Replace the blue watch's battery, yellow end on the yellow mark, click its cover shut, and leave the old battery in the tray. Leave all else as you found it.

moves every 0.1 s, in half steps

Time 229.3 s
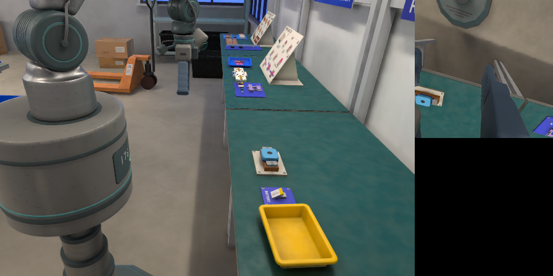C528 R486584500499600499500501600090e450441462

R498498498
R502500498
R514506500504500496500
R536516500510500492500
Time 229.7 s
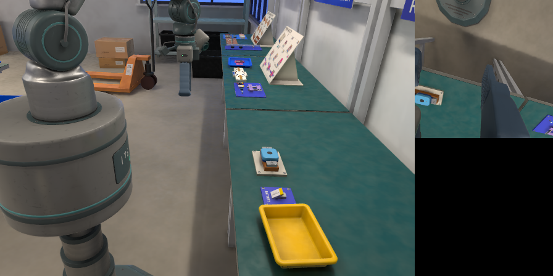C528 R489586500501600501500499600090e451441462

R562528498516500488500
R590538490519502481500
R612542477520504474500
R627544457516504467500
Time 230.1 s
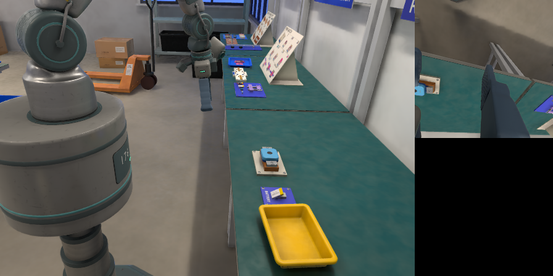C528 R510595497515598514500485599090e462446462

R636542436510506460500
R636536414503506456500
R627530393498508456500
R608524383491510460500
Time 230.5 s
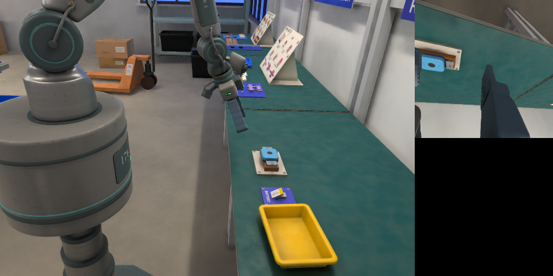C528 R538603479543589515500484599090e478455457

R584516391487510465500
R559508410485508471500
R536504438489506482500
R515500469494504490500
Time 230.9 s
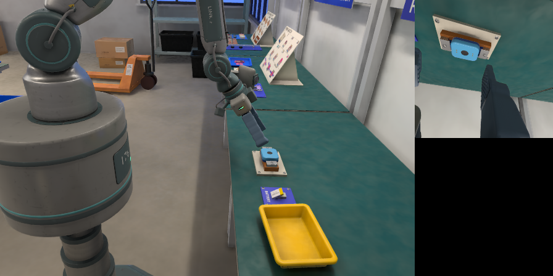C528 R549605463558581506502491600090e487461451

R503498489
hold
hold
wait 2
R497494499
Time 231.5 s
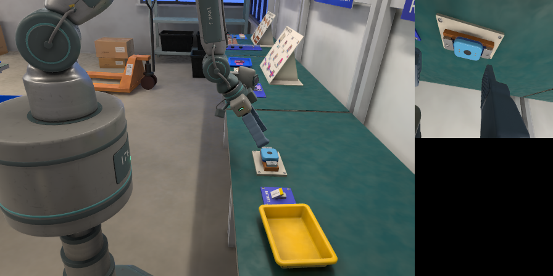C528 R549605463559581505503492600090e487461451

hold
hold
R498498497
hold
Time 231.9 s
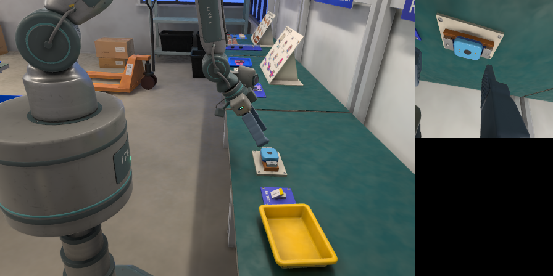C528 R549605463559581505503492600090e487461451

R499500498500500500495
R508506497
R518516496500500500483
R531530492
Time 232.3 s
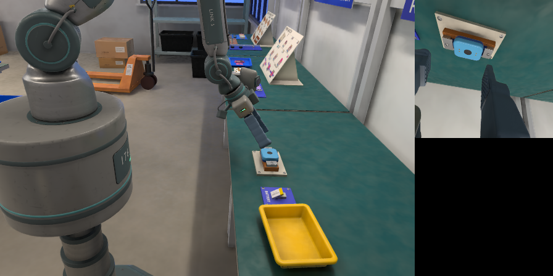C528 R551607462559581505503492600073e489463451

R537540491500500500496
R530538491
R518530491
R508522493
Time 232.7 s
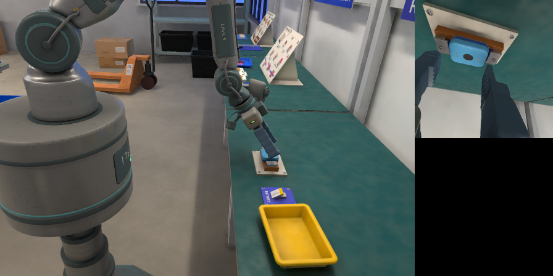C528 R558615461559581505503492600069e496471450

R501516495
R498508497
R498504497500500500460
R498502497500500500460
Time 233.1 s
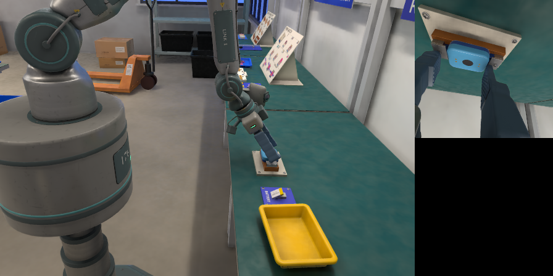C528 R558618460559581505503492600069e498473450

R498500497500500500460
R498498497
R498498497499500498490
R498498497499500498490
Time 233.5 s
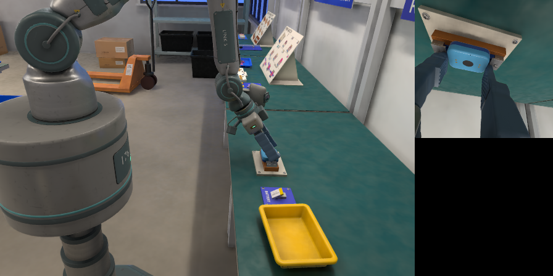C528 R558618460559581505503492600058e498473450

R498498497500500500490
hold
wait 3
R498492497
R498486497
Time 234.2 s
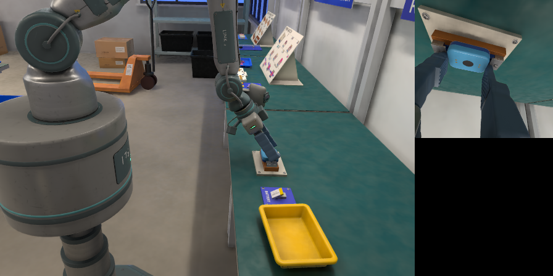C528 R558618460559581505503492600058e498473450

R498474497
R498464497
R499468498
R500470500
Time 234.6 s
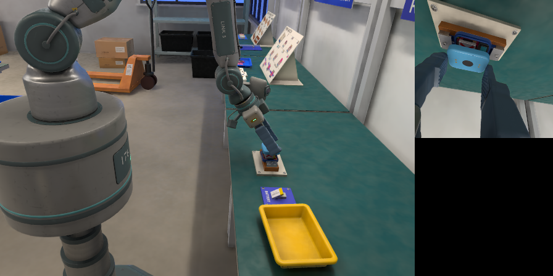C528 R558612460559581505503492600059e495469449

R497480499
hold
hold
hold
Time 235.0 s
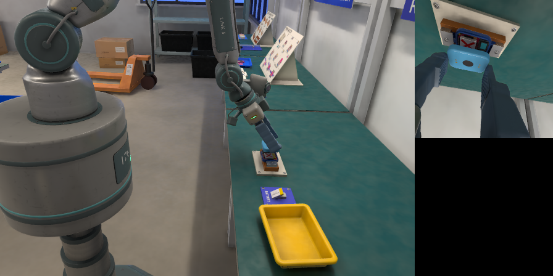C528 R558610460559581505503492600058e493467449

R499498510
R499498524
R500500548
R499502569
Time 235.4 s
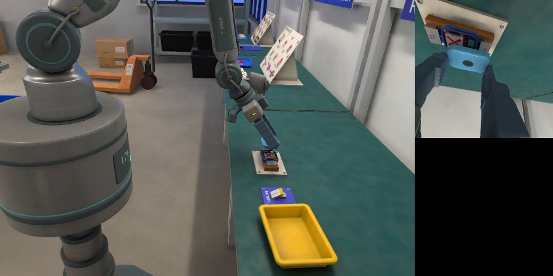C528 R559611467559581505503492600058e493468453

R501502585
R501502593
R502506590
R503514583
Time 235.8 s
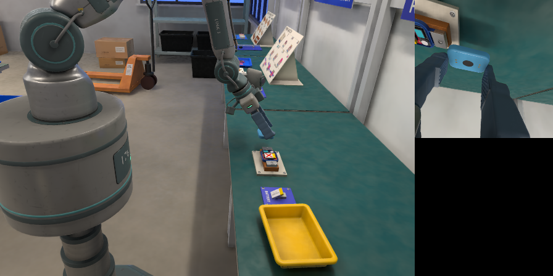C528 R559612487559581504503493600058e490471466

R501528562
R499540537
R500544514
R499542503502500499500
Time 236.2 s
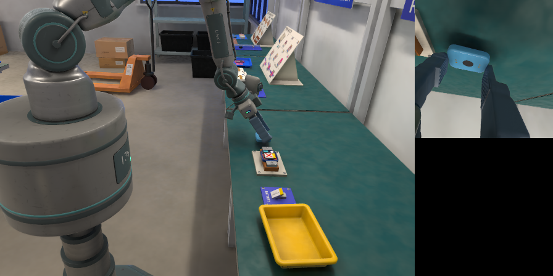C528 R560622494559581504503492600058e492479473

R499532498
R496518498
R496506498
R498500497500500500510
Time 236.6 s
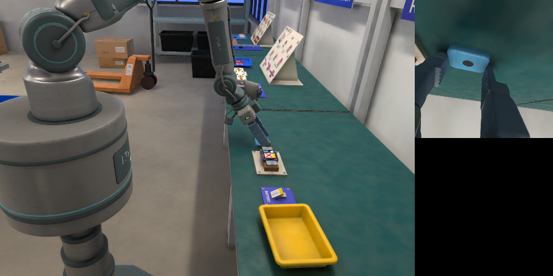C528 R559626494559580505503492600058e494484474

R499498498500500500508
R499498498
hold
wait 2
R498486501
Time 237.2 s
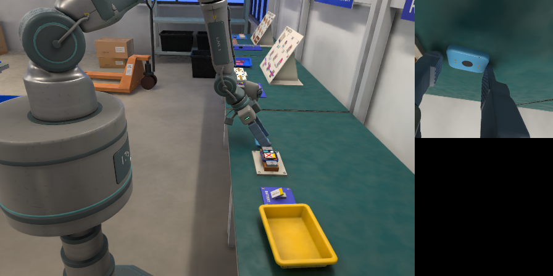C528 R559626494559581505503492600066e494484474

R498470501
R497446499
R498430489500500500493
R500430464502500499500
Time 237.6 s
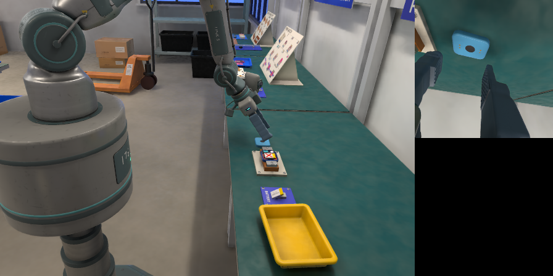C528 R559616494559580505503492600066e490476472

R500446437504500499483
R502472416507500500500
R503494406507500500490
R502504402507500501500
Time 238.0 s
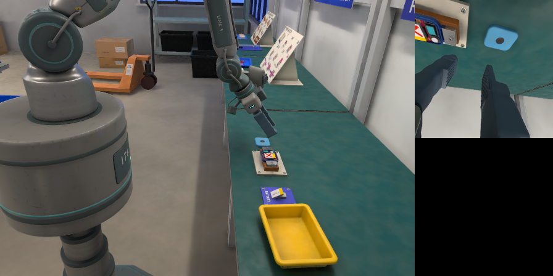C528 R560609478559580508503488599039e491468459

R500504403507500501492
R499504408506500500500
R499504420506502500497
R500502441
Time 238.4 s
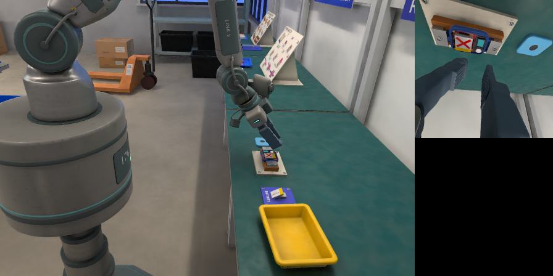C528 R560611459559580512503482598028e495468445

R499500463502500499500
R498498484
hold
hold
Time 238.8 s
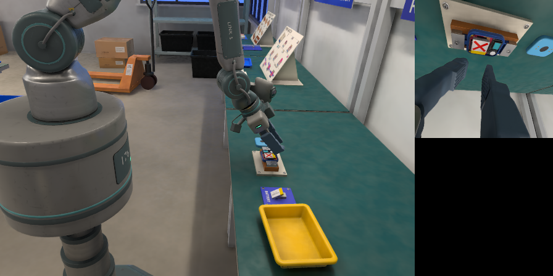C528 R561611454559580513503481598028e496468441

hold
R499510498
R499522498
R499526498
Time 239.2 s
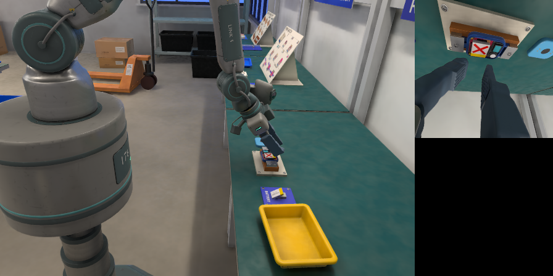C528 R561614454559580513503481598028e498470441

R498522499
R497514497
R497508497
R498504499
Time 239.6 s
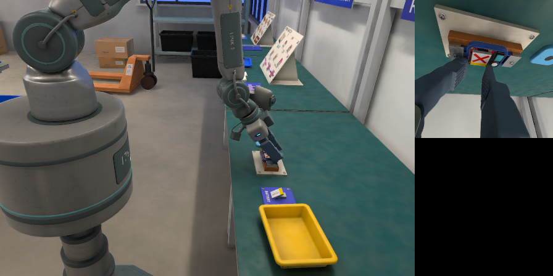C528 R561617454559580513503482598028e500473441

hold
hold
hold
hold
R497502499502500499491
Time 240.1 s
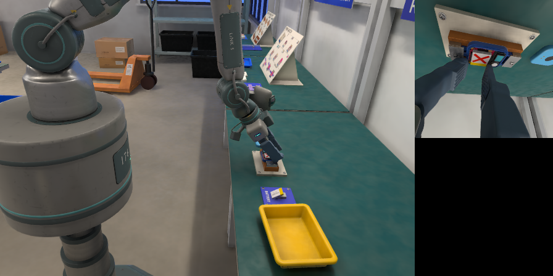C528 R561617454559579513503482598028e500474441

hold
hold
hold
hold
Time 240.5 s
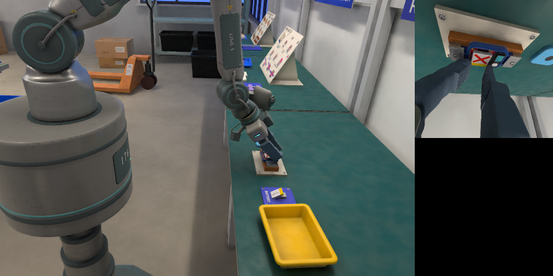C528 R561617454560579513503481598023e500474441

hold
R498500501501500497500
R497496499502500493500
R496494499503500490500
R496492500502500488500
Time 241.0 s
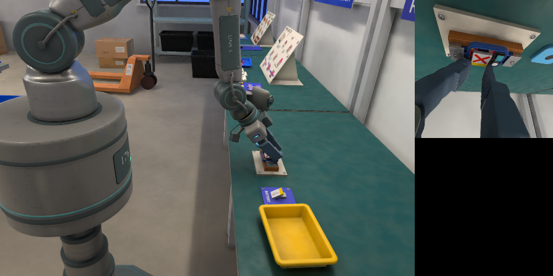C528 R561617454563576514502480598023e501474441

R496492500503500487500
R494490499504500488500
R496490498503500488500
R496490498502500490500
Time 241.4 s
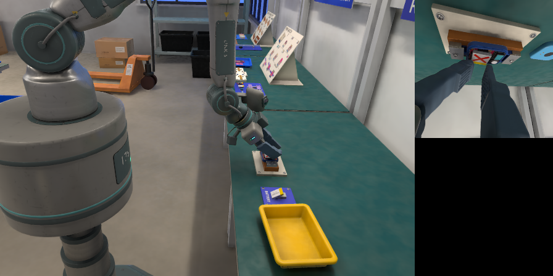C528 R560616453570570516500478597019e502476441

R497490500502500493500
R499492499502500496500
hold
hold
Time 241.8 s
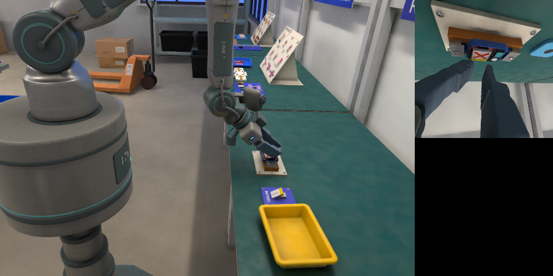C528 R560614453572567517499477597019e502477441

R497494500499500504503
R497490500497500508507
R497490503495500515500
R496492504495500521503
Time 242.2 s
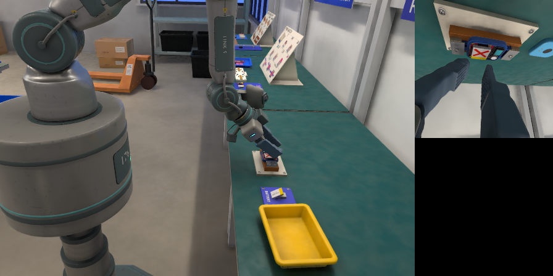C528 R560614454568572515501479598026e500473441

R497492502495500519500
R496494500497500514500
R497496499499500507500
R497498499
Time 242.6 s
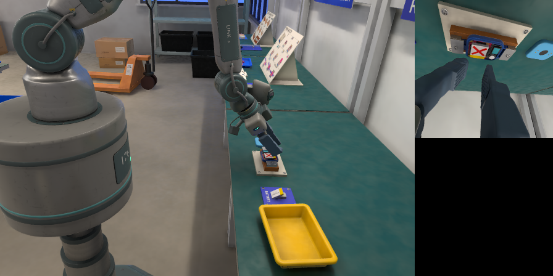C528 R559613454560579513503481598028e497469441

hold
hold
R497506499
R497516499
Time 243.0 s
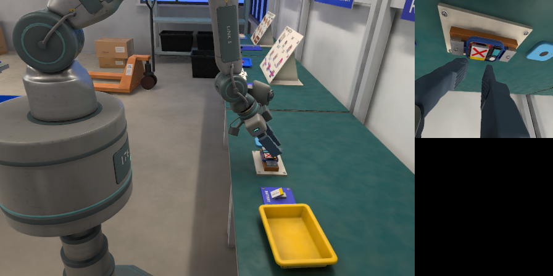C528 R559614454559579513503481598028e497470441

R499518498
R499514498
R497510499
R497508499
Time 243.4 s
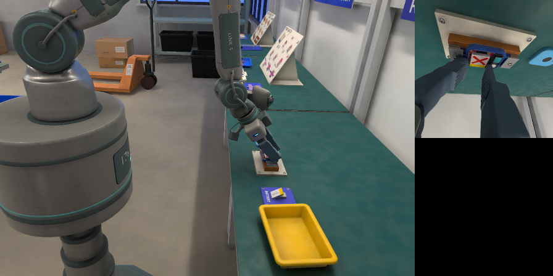C528 R559617454560579513503481598028e500473441

hold
hold
R497504499501500502491
hold
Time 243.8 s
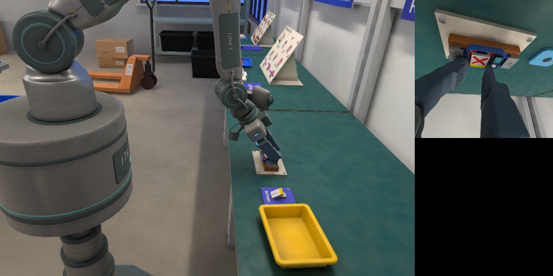C528 R559617454559579513503481598027e500473441

hold
R498502499
hold
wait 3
R498500499501500498500
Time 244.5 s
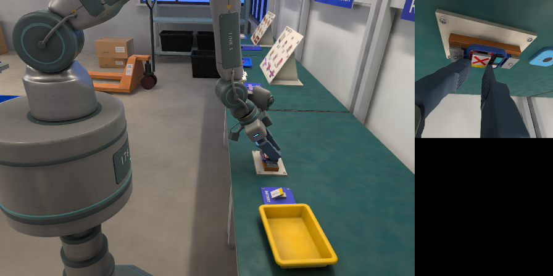C528 R560617454559580513503481598023e500473441

R498498499503500495500
R497496499502500493500
R496492499502500493500
R496490500501500493500
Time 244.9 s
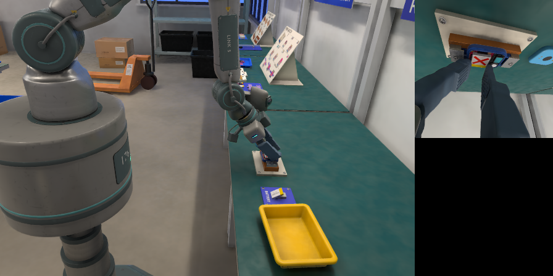C528 R559617454563577514502480598023e500474441

R497490499502500495500
R497490499
R499490498
hold
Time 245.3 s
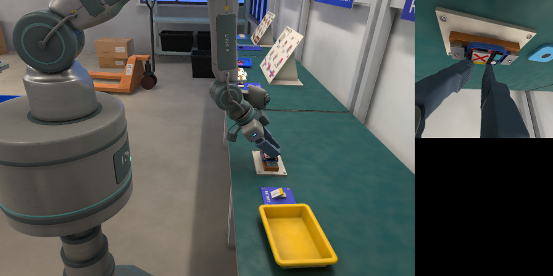C528 R559615453564575515502479598019e500473441

hold
R497498499500500500509
hold
hold
hold
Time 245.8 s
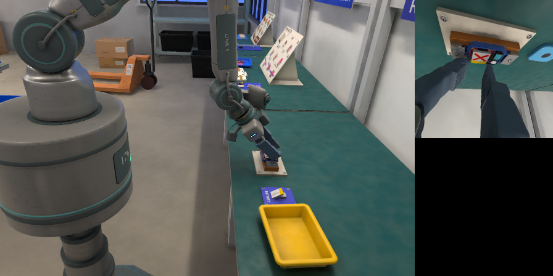C528 R559615453564575515502479598028e500473441

hold
R500498500499500503500
R503500501500500507500
R504504503500500509500
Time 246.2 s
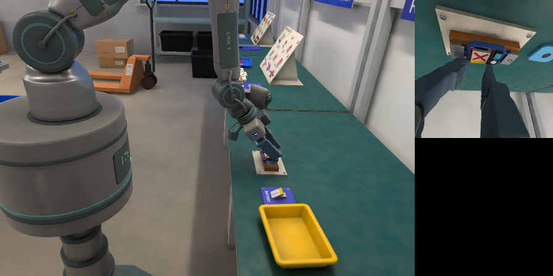C528 R560616454562577515502479598028e500473441

R503508501499500507500
R502508499500500504500
R499508498
R497504497
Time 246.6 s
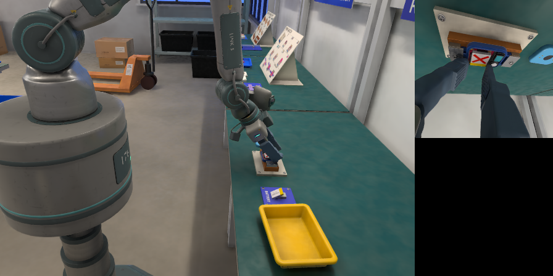C528 R560617454560579514503480598027e500474441

R498504499
R498504499500500500491
hold
hold
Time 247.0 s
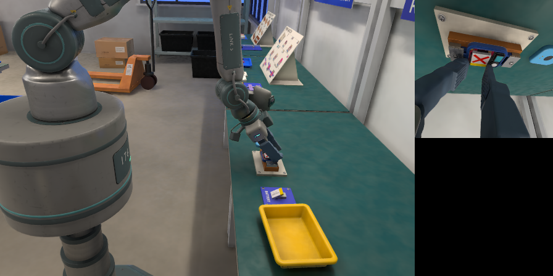C528 R560617454560579514503480598026e500474441

hold
hold
hold
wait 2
R498502499504500501500
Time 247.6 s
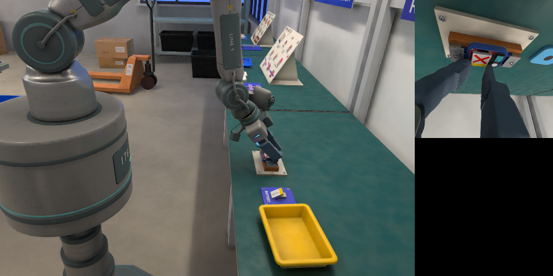C528 R560617454560579515503480598023e500474441

R498502499511500501500
R497500497515500500500
R497498497515500500500
R498500499514500499500
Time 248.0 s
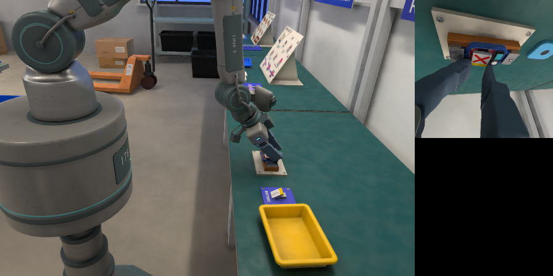C528 R560617453559577522503470595022e501474437

R496500499512500500500
hold
hold
hold
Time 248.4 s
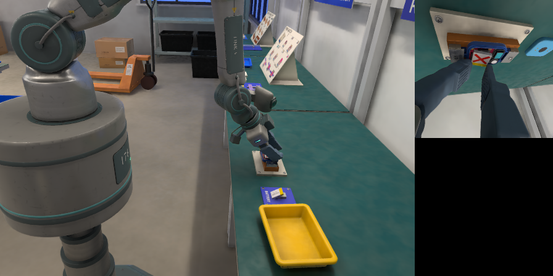C528 R560616453560576525502467594022e501474435

R496502501498500500500
R496502501496500501500
R496502501496500501500
R496502501496500501510
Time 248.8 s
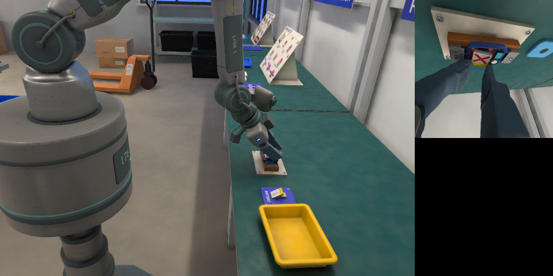C528 R560616453560577523502470595020e501474436

R496502501498500500507
hold
hold
hold
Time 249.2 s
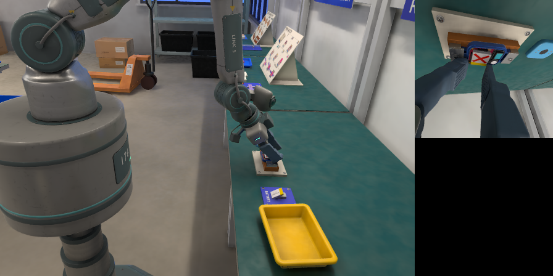C528 R560616453560577522502471596028e501474436

hold
hold
R498502500498500500500
R496500503496500501500
R495498503494500499500
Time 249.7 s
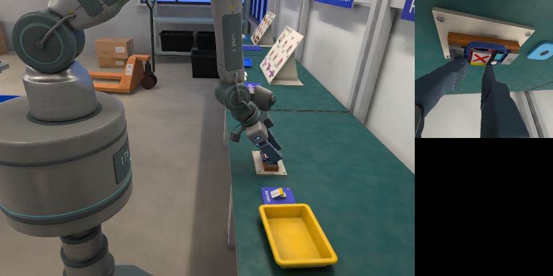C528 R560616453559578520503473596028e500473437

R495498503494500499500
R496498501492500500500
R496498501492502500500
hold
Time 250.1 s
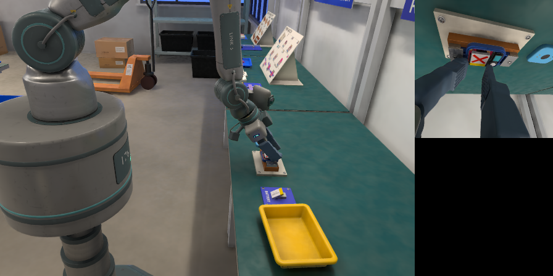C528 R559617454559579515503479598028e500473440

hold
hold
R499500496
R499502496
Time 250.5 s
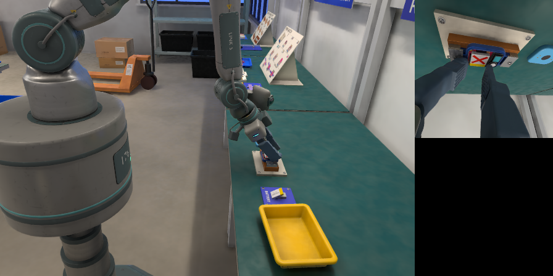C528 R559617454559579515503479598028e500473441

R498504499
R498504499
hold
hold
R498504499502500501494
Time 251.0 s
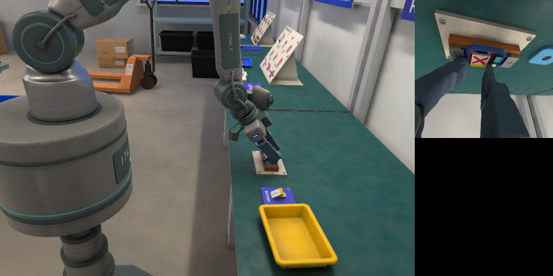C528 R559617454560579515503479598028e500473440

hold
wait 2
R498504501
hold
hold
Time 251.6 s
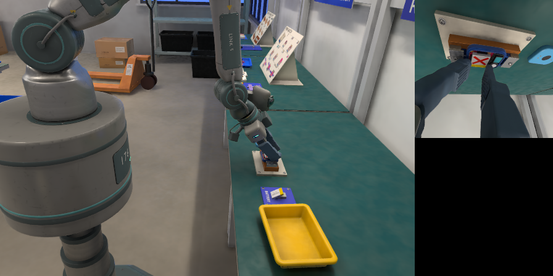C528 R559617454559579515503479598023e500474440

R498502501
R498500501
R498496501
R498494500
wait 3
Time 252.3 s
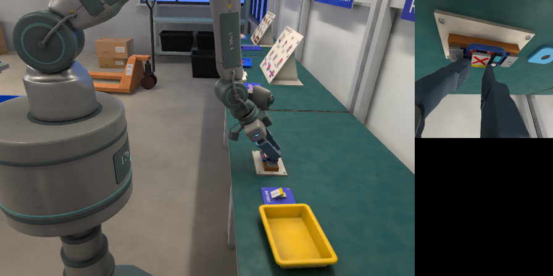C528 R559617454559579515503478598023e500473440

R498492499
R498486499500500498500
R498474499499500496500
R498466501501500496500
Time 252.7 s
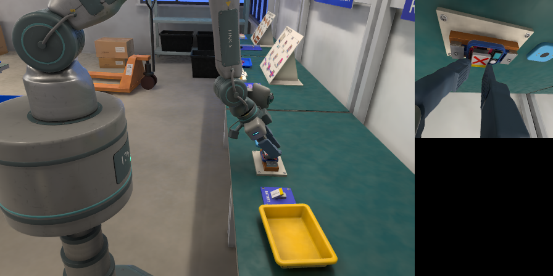C528 R559614454560578515503479598023e498471440

R498466501501500496500
R497474499
R499484498499500498500
hold
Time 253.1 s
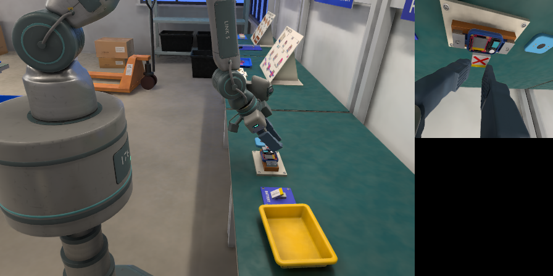C528 R559609454562577515503479598023e495467440

hold
R496498486
R496496469500502500500
R496492439498504501500
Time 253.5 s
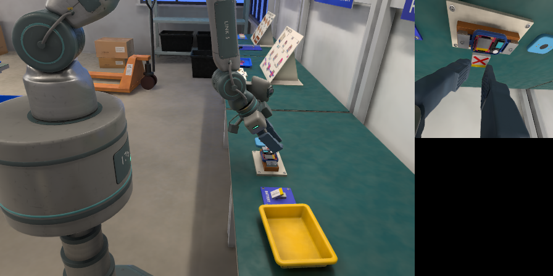C528 R559609451562577515503479598023e496467438

R494490415496506502500
R493490400496508502500
R494492393496508502500
R493494391496508502500
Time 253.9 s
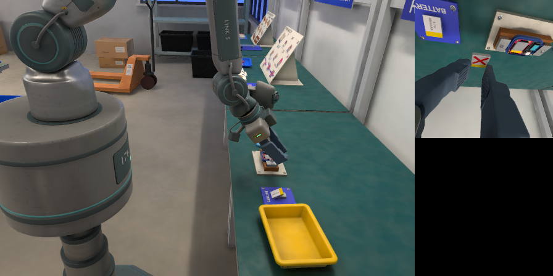C528 R558607431562578510508481598023e494465425

R494496390495508503500
R494498392495510503500
R494498394495510503500
R494500393495508503500
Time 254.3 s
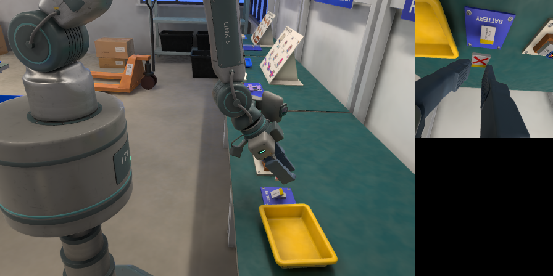C528 R557607407561579504515484598023e492464410

R493502395495508503500
R493504399496508500500
R493504410496508500500
R495502433496506500500
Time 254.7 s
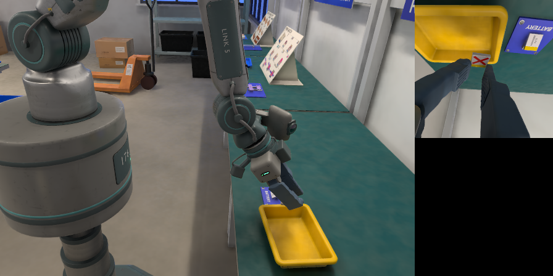C528 R556609386560580499520487597023e490466397

R496500460497504502500
R498500482
hold
hold
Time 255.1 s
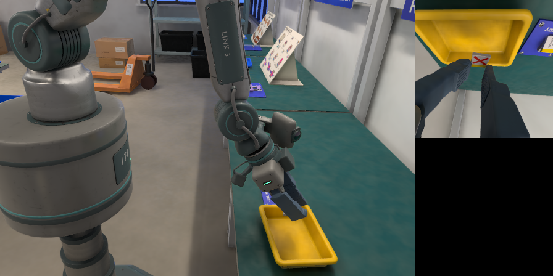C528 R556609380559581497521488597023e489467394

hold
hold
hold
R499496506
hold
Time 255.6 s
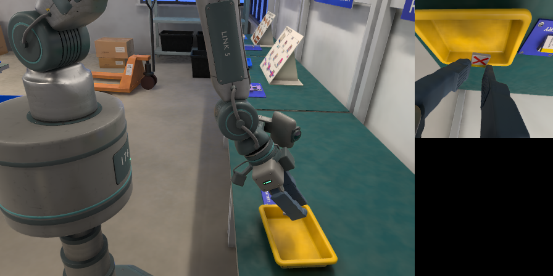C528 R556609380559581497522488597023e489467395

hold
hold
R498508504500502500500
R499522506
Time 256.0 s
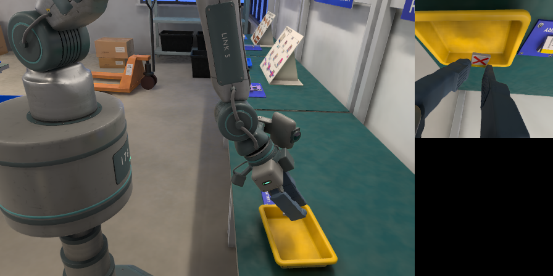C528 R556611381559581496522488597023e490468395

R500542507
R502554506501500497500
R500552504
R498538504
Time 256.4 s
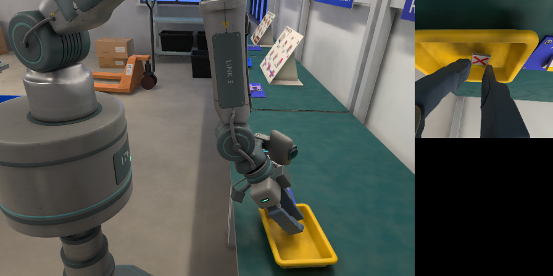C528 R557622381560580497522488597023e496477393

R497524502
R497514502
R498504501
R498500501498500501505
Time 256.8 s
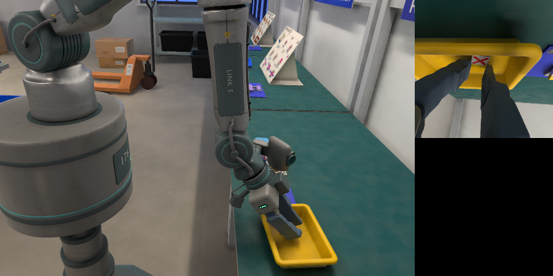C528 R557625381560580496522488597023e498480392

hold
hold
hold
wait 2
R500486503500500497500
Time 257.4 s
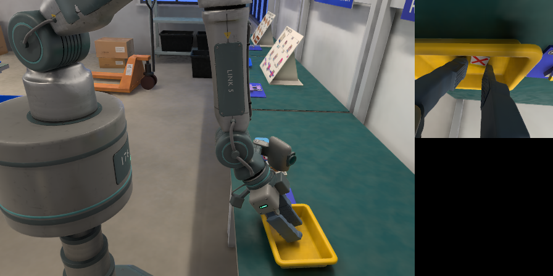C528 R557625381559580496522488597028e498480392

R499470506
R497446510499496496500
R498430520499494493500
R497442548501490489500
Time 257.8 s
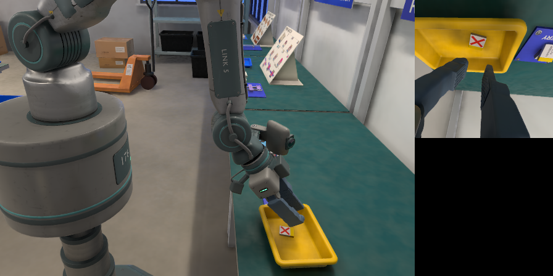C528 R557613384563577498519487597028e493472394

R496466579501486484500
R494488597501482480500
R491500600503482480500
R492510592504480479500
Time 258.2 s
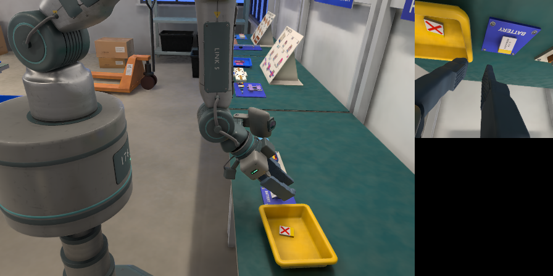C528 R555611404573568507505485599028e496472402

R493516579503480479500
R493514556503486483500
R495510534504492489500
R497502514
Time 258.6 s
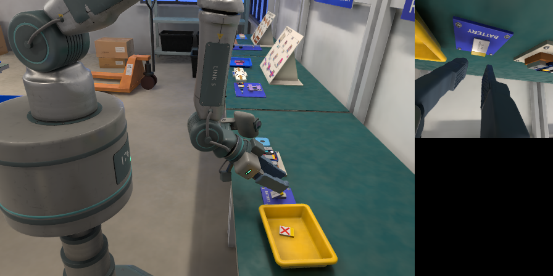C528 R555615415579560515494483598028e502480405

R497500505501498498500
hold
hold
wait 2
R500498500
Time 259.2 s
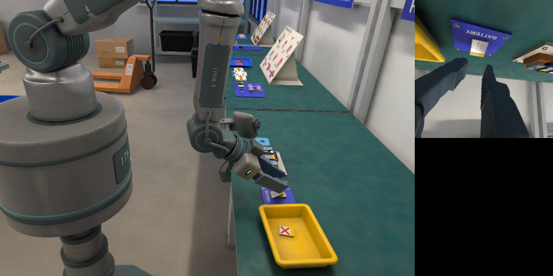C528 R555615415579560516494482598028e503481404

hold
R498498499
hold
hold
hold
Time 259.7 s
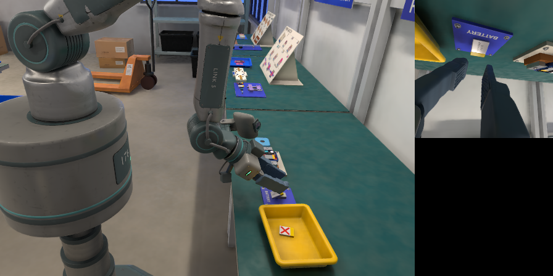C528 R555615415579560516494482598028e503481404

R499508502500498500500
R499518502
R500522500500498500500
R500522500
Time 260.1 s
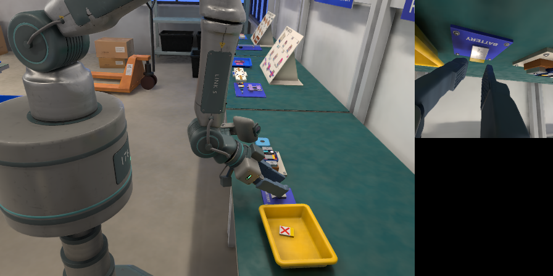C528 R555618415578560517492482598028e504485403

R498516499
R497510501
R497504501
hold
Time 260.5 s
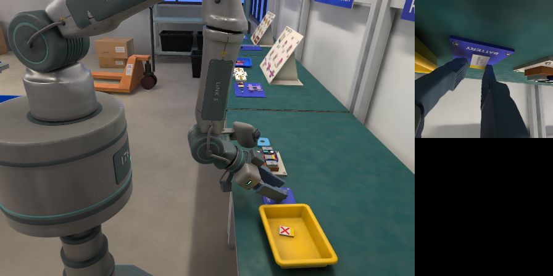C528 R555621414578560517492482598028e506488402

hold
R500498500500500500493
hold
hold
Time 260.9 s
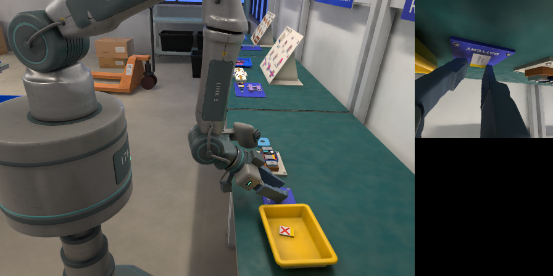C528 R555621414578560517492482598027e506488402

hold
hold
hold
R498484503
R499470506501500503500
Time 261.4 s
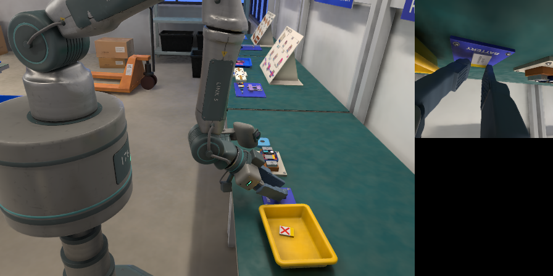C528 R555621414578560517492482598024e505487403

R500458523500500512500
R500456545500500519500
R506460572498500528500
R507472592498500534500
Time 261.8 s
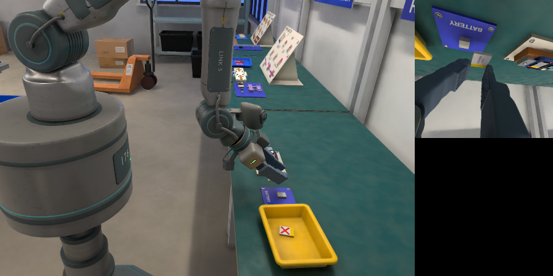C528 R556612423570570517495481598024e500473414

R508482603500500537500
R506494602502502535500
R507504596502500533500
R505512586502500530500
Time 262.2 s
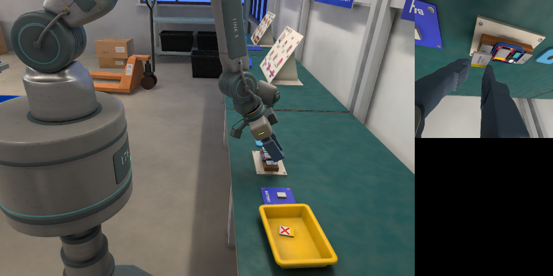C528 R558611445549585517501480598024e495466432

R503512562501500521500
R499510537502500513500
R498504516
hold
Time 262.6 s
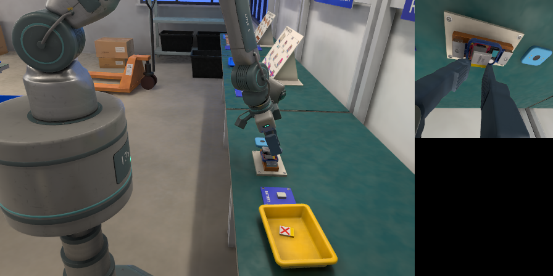C528 R559614454540590517503480598024e496467438

hold
hold
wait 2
R496500499
hold
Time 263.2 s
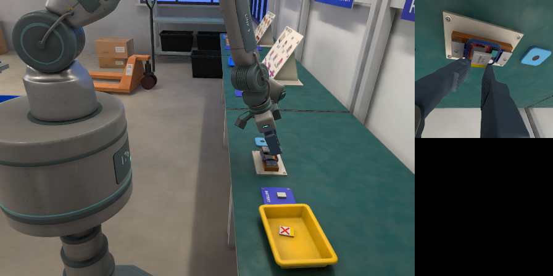C528 R558614454540590517503480598024e496467438

R496498499
hold
hold
R499500502500500497500
R499502502499500492500
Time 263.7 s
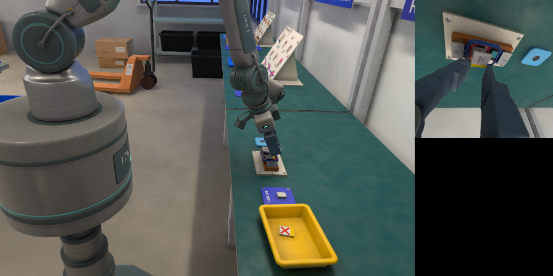C528 R558614454541590517503480598024e496468438

R502502501499500482500
R507502497500502473500
R507504495497504471500
R507506496498502475500
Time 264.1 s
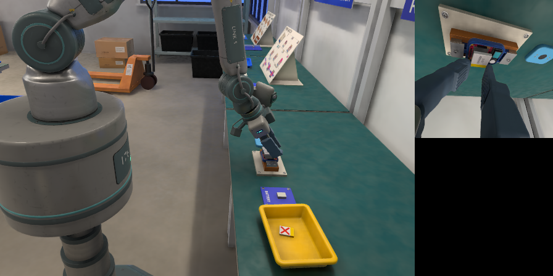C528 R560615454557581516500481598024e498470439

R504506498498502482500
R500506498
R496504500500500496500
R496502500
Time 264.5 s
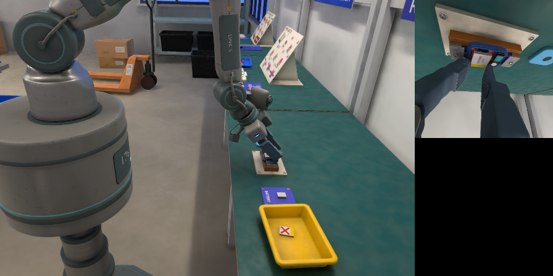C528 R560617454562577515499481598024e500474440

R493500499500500500500
R494500501499500503500
R494502501500500509500
R494502501502500514500
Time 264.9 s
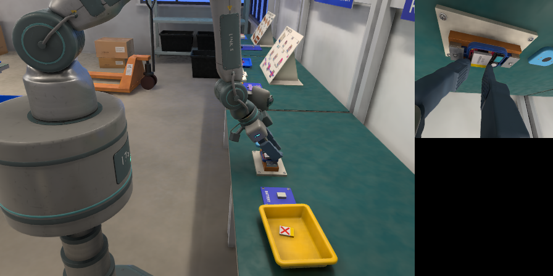C528 R560617454559579515500481598024e500474440

R494502500501500515500
R494500499500500512507
hold
hold
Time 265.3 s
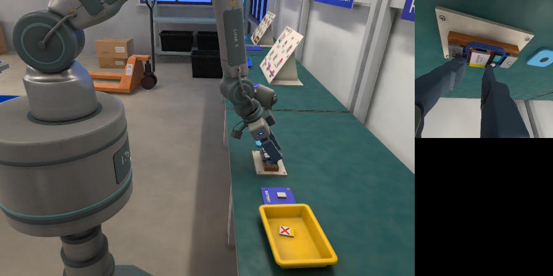C528 R560617454554583516501481598031e499472440

hold
hold
R496500500
R498498502
R498494500
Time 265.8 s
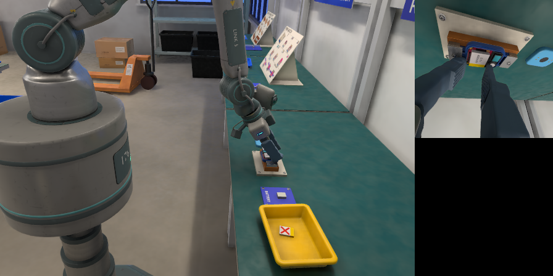C528 R560617454554583516501481598031e499472440

R498488500
R498484500
R500484500
hold
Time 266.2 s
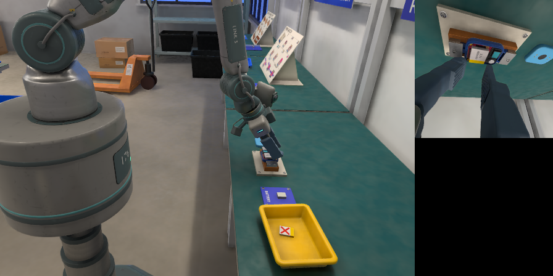C528 R560615454554583516501481598031e498470440

hold
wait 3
R498496498
hold
hold
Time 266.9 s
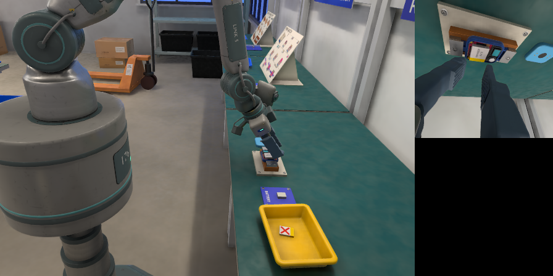C528 R560615454554583516501481598031e498470440

hold
R498496498496500500500
R497496492490502499500
R495498486480502498500
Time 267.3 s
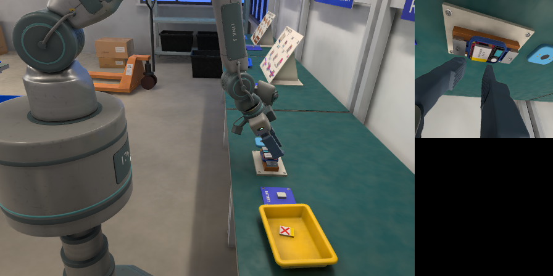C528 R560614453554583511502486599031e497470441

R495498482474502498500
R495498480472502498500
R493500481476502498500
R493506487484502499500
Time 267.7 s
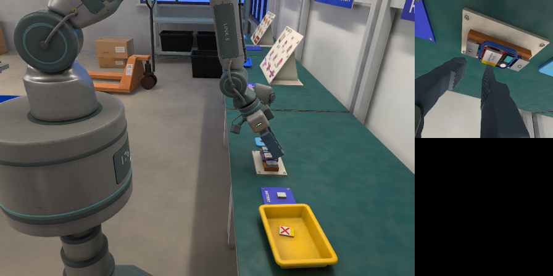C528 R559615449555583495503504600031e496470445

R494510494
R496512498
R496512500
R494514499498500500500
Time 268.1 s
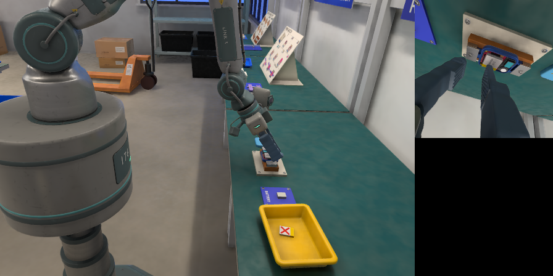C528 R559617449556583494503505600031e497472447

R494516501
R494506501
R494492500
R494478501
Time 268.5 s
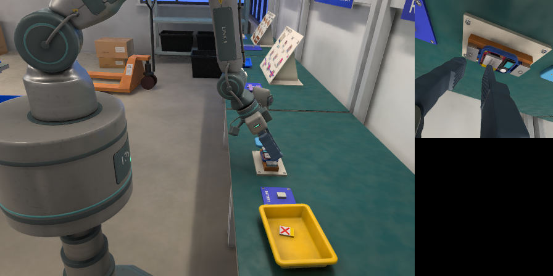C528 R558616449555583493503506600031e497471447

R496470500
R498478498
R498490498
hold
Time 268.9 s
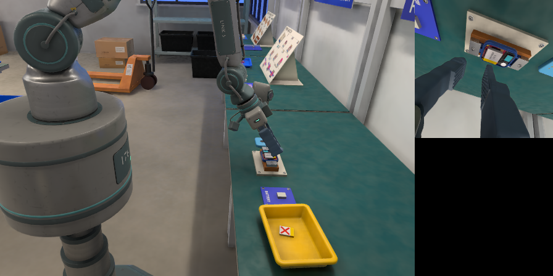C528 R558613449555583493503506600031e495468447

hold
R499492512502500498500
R500488526506500498508
R500486553508500499500
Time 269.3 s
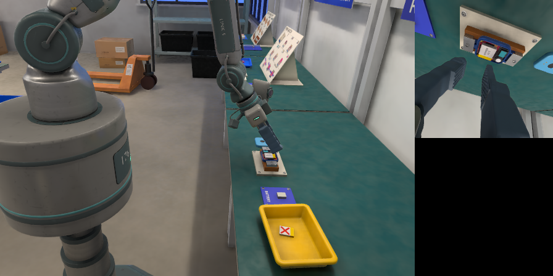C528 R558611453556583495503503600032e494467448

R500486574509500498523
R500492591508500497500
R499498599507500496510
R501506602508500497500
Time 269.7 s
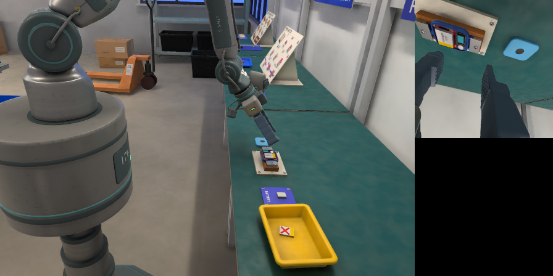C528 R559611473557582499504498600064e491468458

R503510598510498497504
R501518590510498497500
R500524578
R499520556506500498500
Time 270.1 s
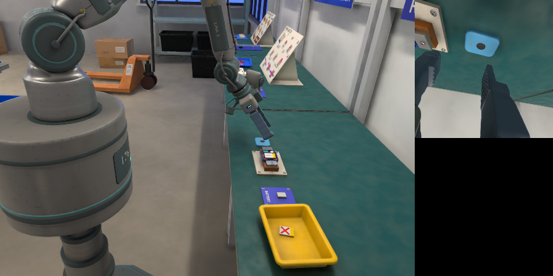C528 R559615492558581503503493600069e490474470

R501512533
R499506513
hold
hold
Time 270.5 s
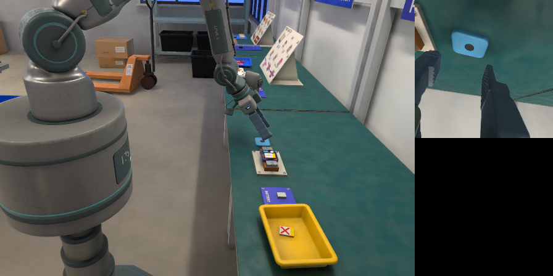C528 R559617495559581505503492600069e490477473

hold
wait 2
R500496496
hold
hold
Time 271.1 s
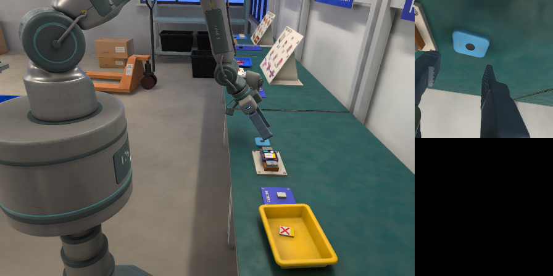C528 R560617495559581505503492600069e491477472

hold
R497508499
R497518499
R499526498
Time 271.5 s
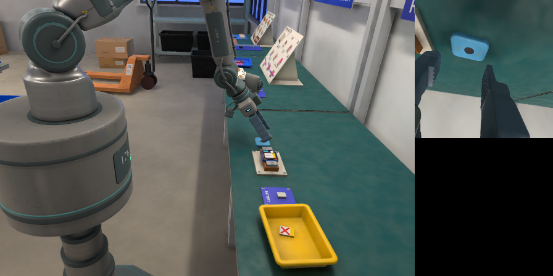C528 R560620495559581505503492600069e491478473

R498526497
R499522494
R499516494
R497508495
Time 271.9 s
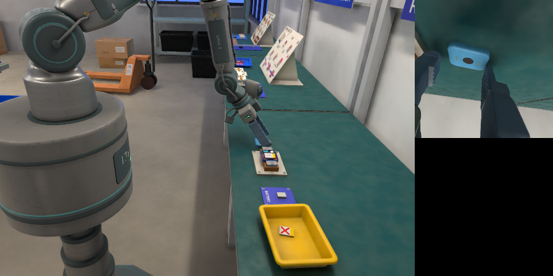C528 R560625494559581505503492600069e494483474

hold
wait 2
R499498498500500500460
R499498498500500500460
R499498498500500500460
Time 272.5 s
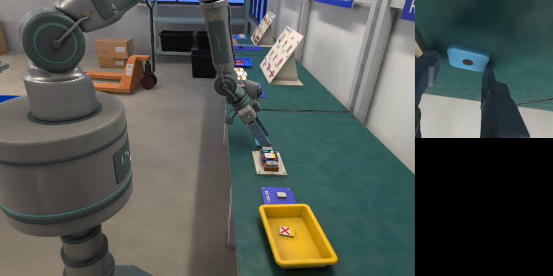C528 R560625494559581505503492600068e494483474

hold
R497496499500500500460
R499496498500500500490
R499496498500500500490
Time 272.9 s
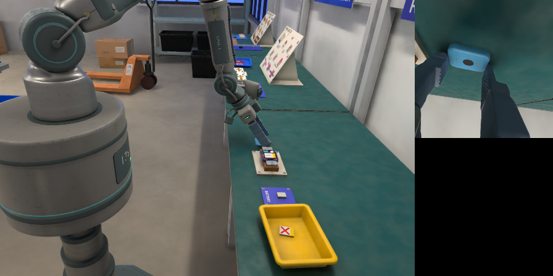C528 R560625494559581504503492600058e494483474

R498498497500500500490
hold
hold
R499496498
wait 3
R497484499
R498470497
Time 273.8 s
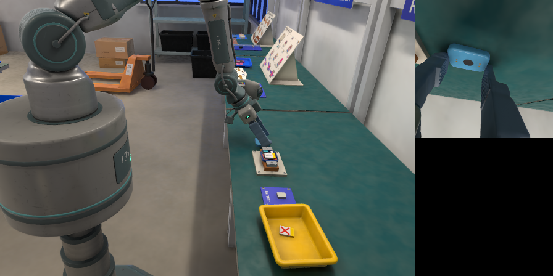C528 R560624494559581504503492600058e493482474

R497452492
R497442480
R496442455
R495450429
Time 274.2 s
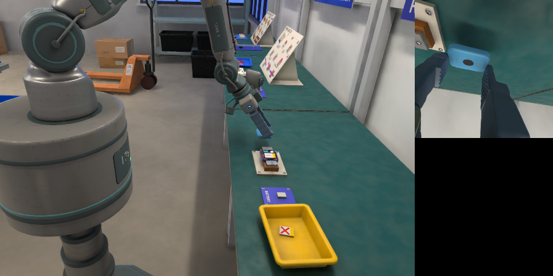C528 R559614490559581504503492600058e490473469

R497464408
R495480400
R496498403
R495508412499500498500
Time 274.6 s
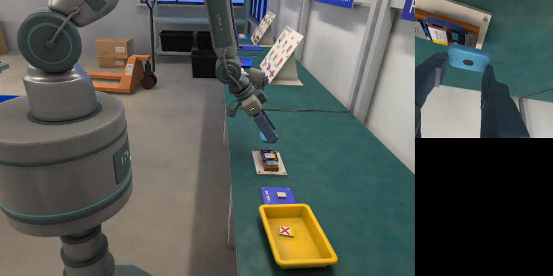C528 R559609470559581505503492600058e491467455

R495512436
R496508460
R497504481
hold
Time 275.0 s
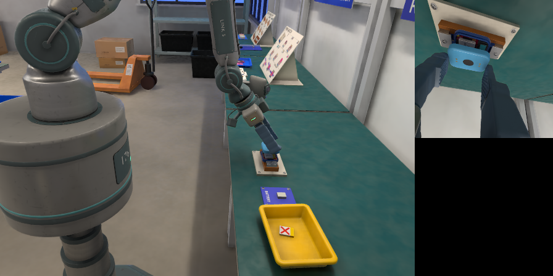C528 R558611460559580505503492600058e494468449

hold
hold
hold
R499508498
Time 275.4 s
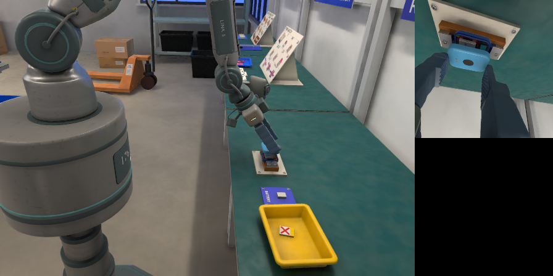C528 R558612460559580505503492600058e494468450

R499520498501500502500
R500522500
R499518498
R499516498
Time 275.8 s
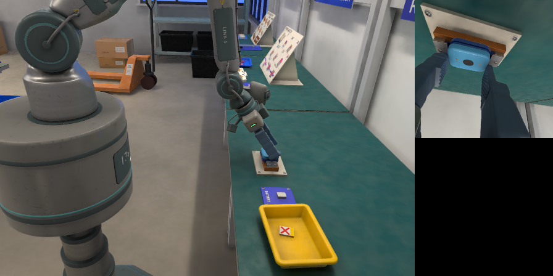C528 R559617460558581505503492600058e497472450

R499518498
R497520499
R497530499
R497534500
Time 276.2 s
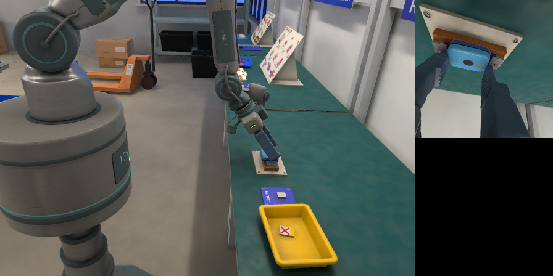C528 R559617460559580503503493600058e498474451

R499534498
R499524499
R499514499
R499504499
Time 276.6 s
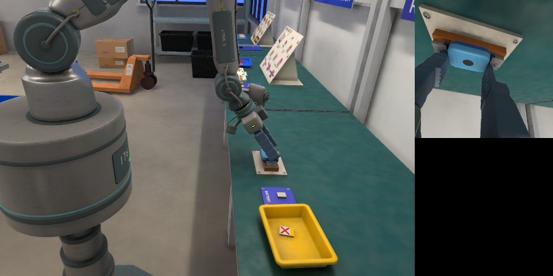C528 R559617460559581504503493600058e498474451

R499496499
R499494498
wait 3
R499496498
hold
R500498500504500499510
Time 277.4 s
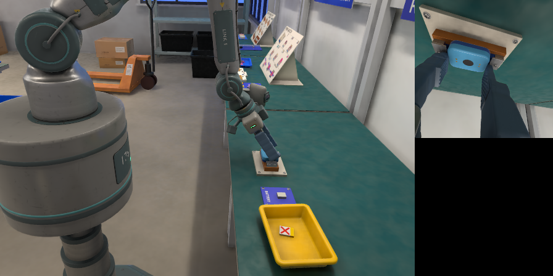C528 R559617460559581504503493600058e497473451

hold
hold
hold
hold
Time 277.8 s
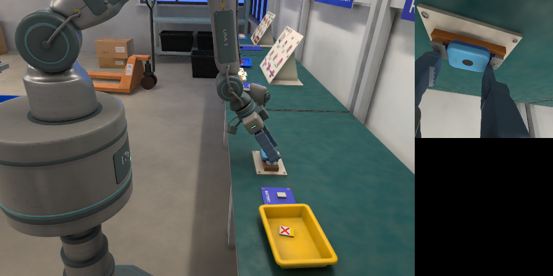C528 R559618460559581505503492600068e498473450

R497496502
R498494504
R497486504
R494478501500500500508
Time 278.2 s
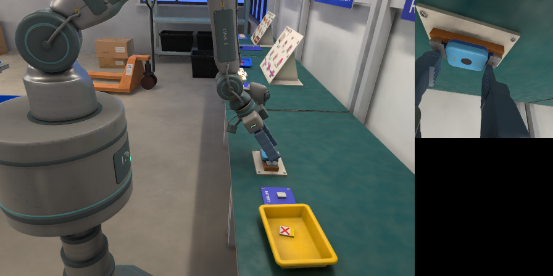C528 R559616461559581505503491600068e497472451

R479466500
R464458502500500500519
R451454502
R448456501500500500503
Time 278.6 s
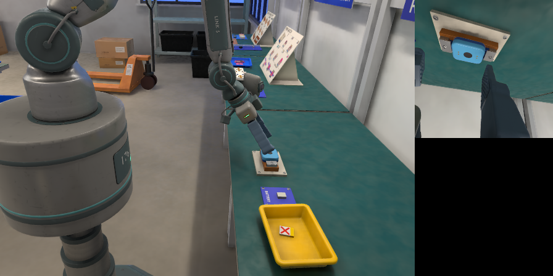C528 R552609462559581505503491600087e491464451

R461466499
R475478501
R488490500
hold
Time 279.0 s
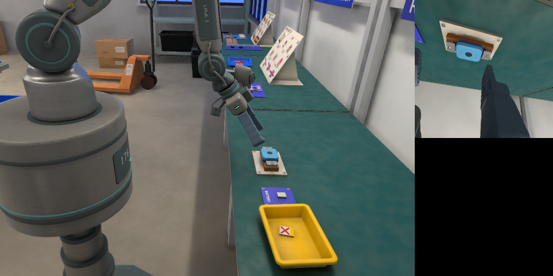C528 R546604462559581505503491600090e486459451

hold
hold
hold
hold
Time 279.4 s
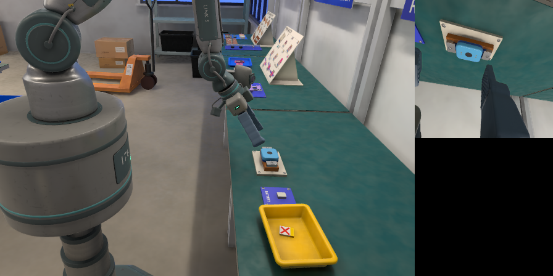C528 R546604462559581505503491600090e486459451

hold
hold
hold
hold
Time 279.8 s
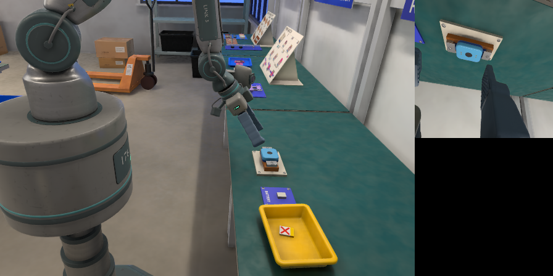C528 R546604462559581505503491600090e486459451

done
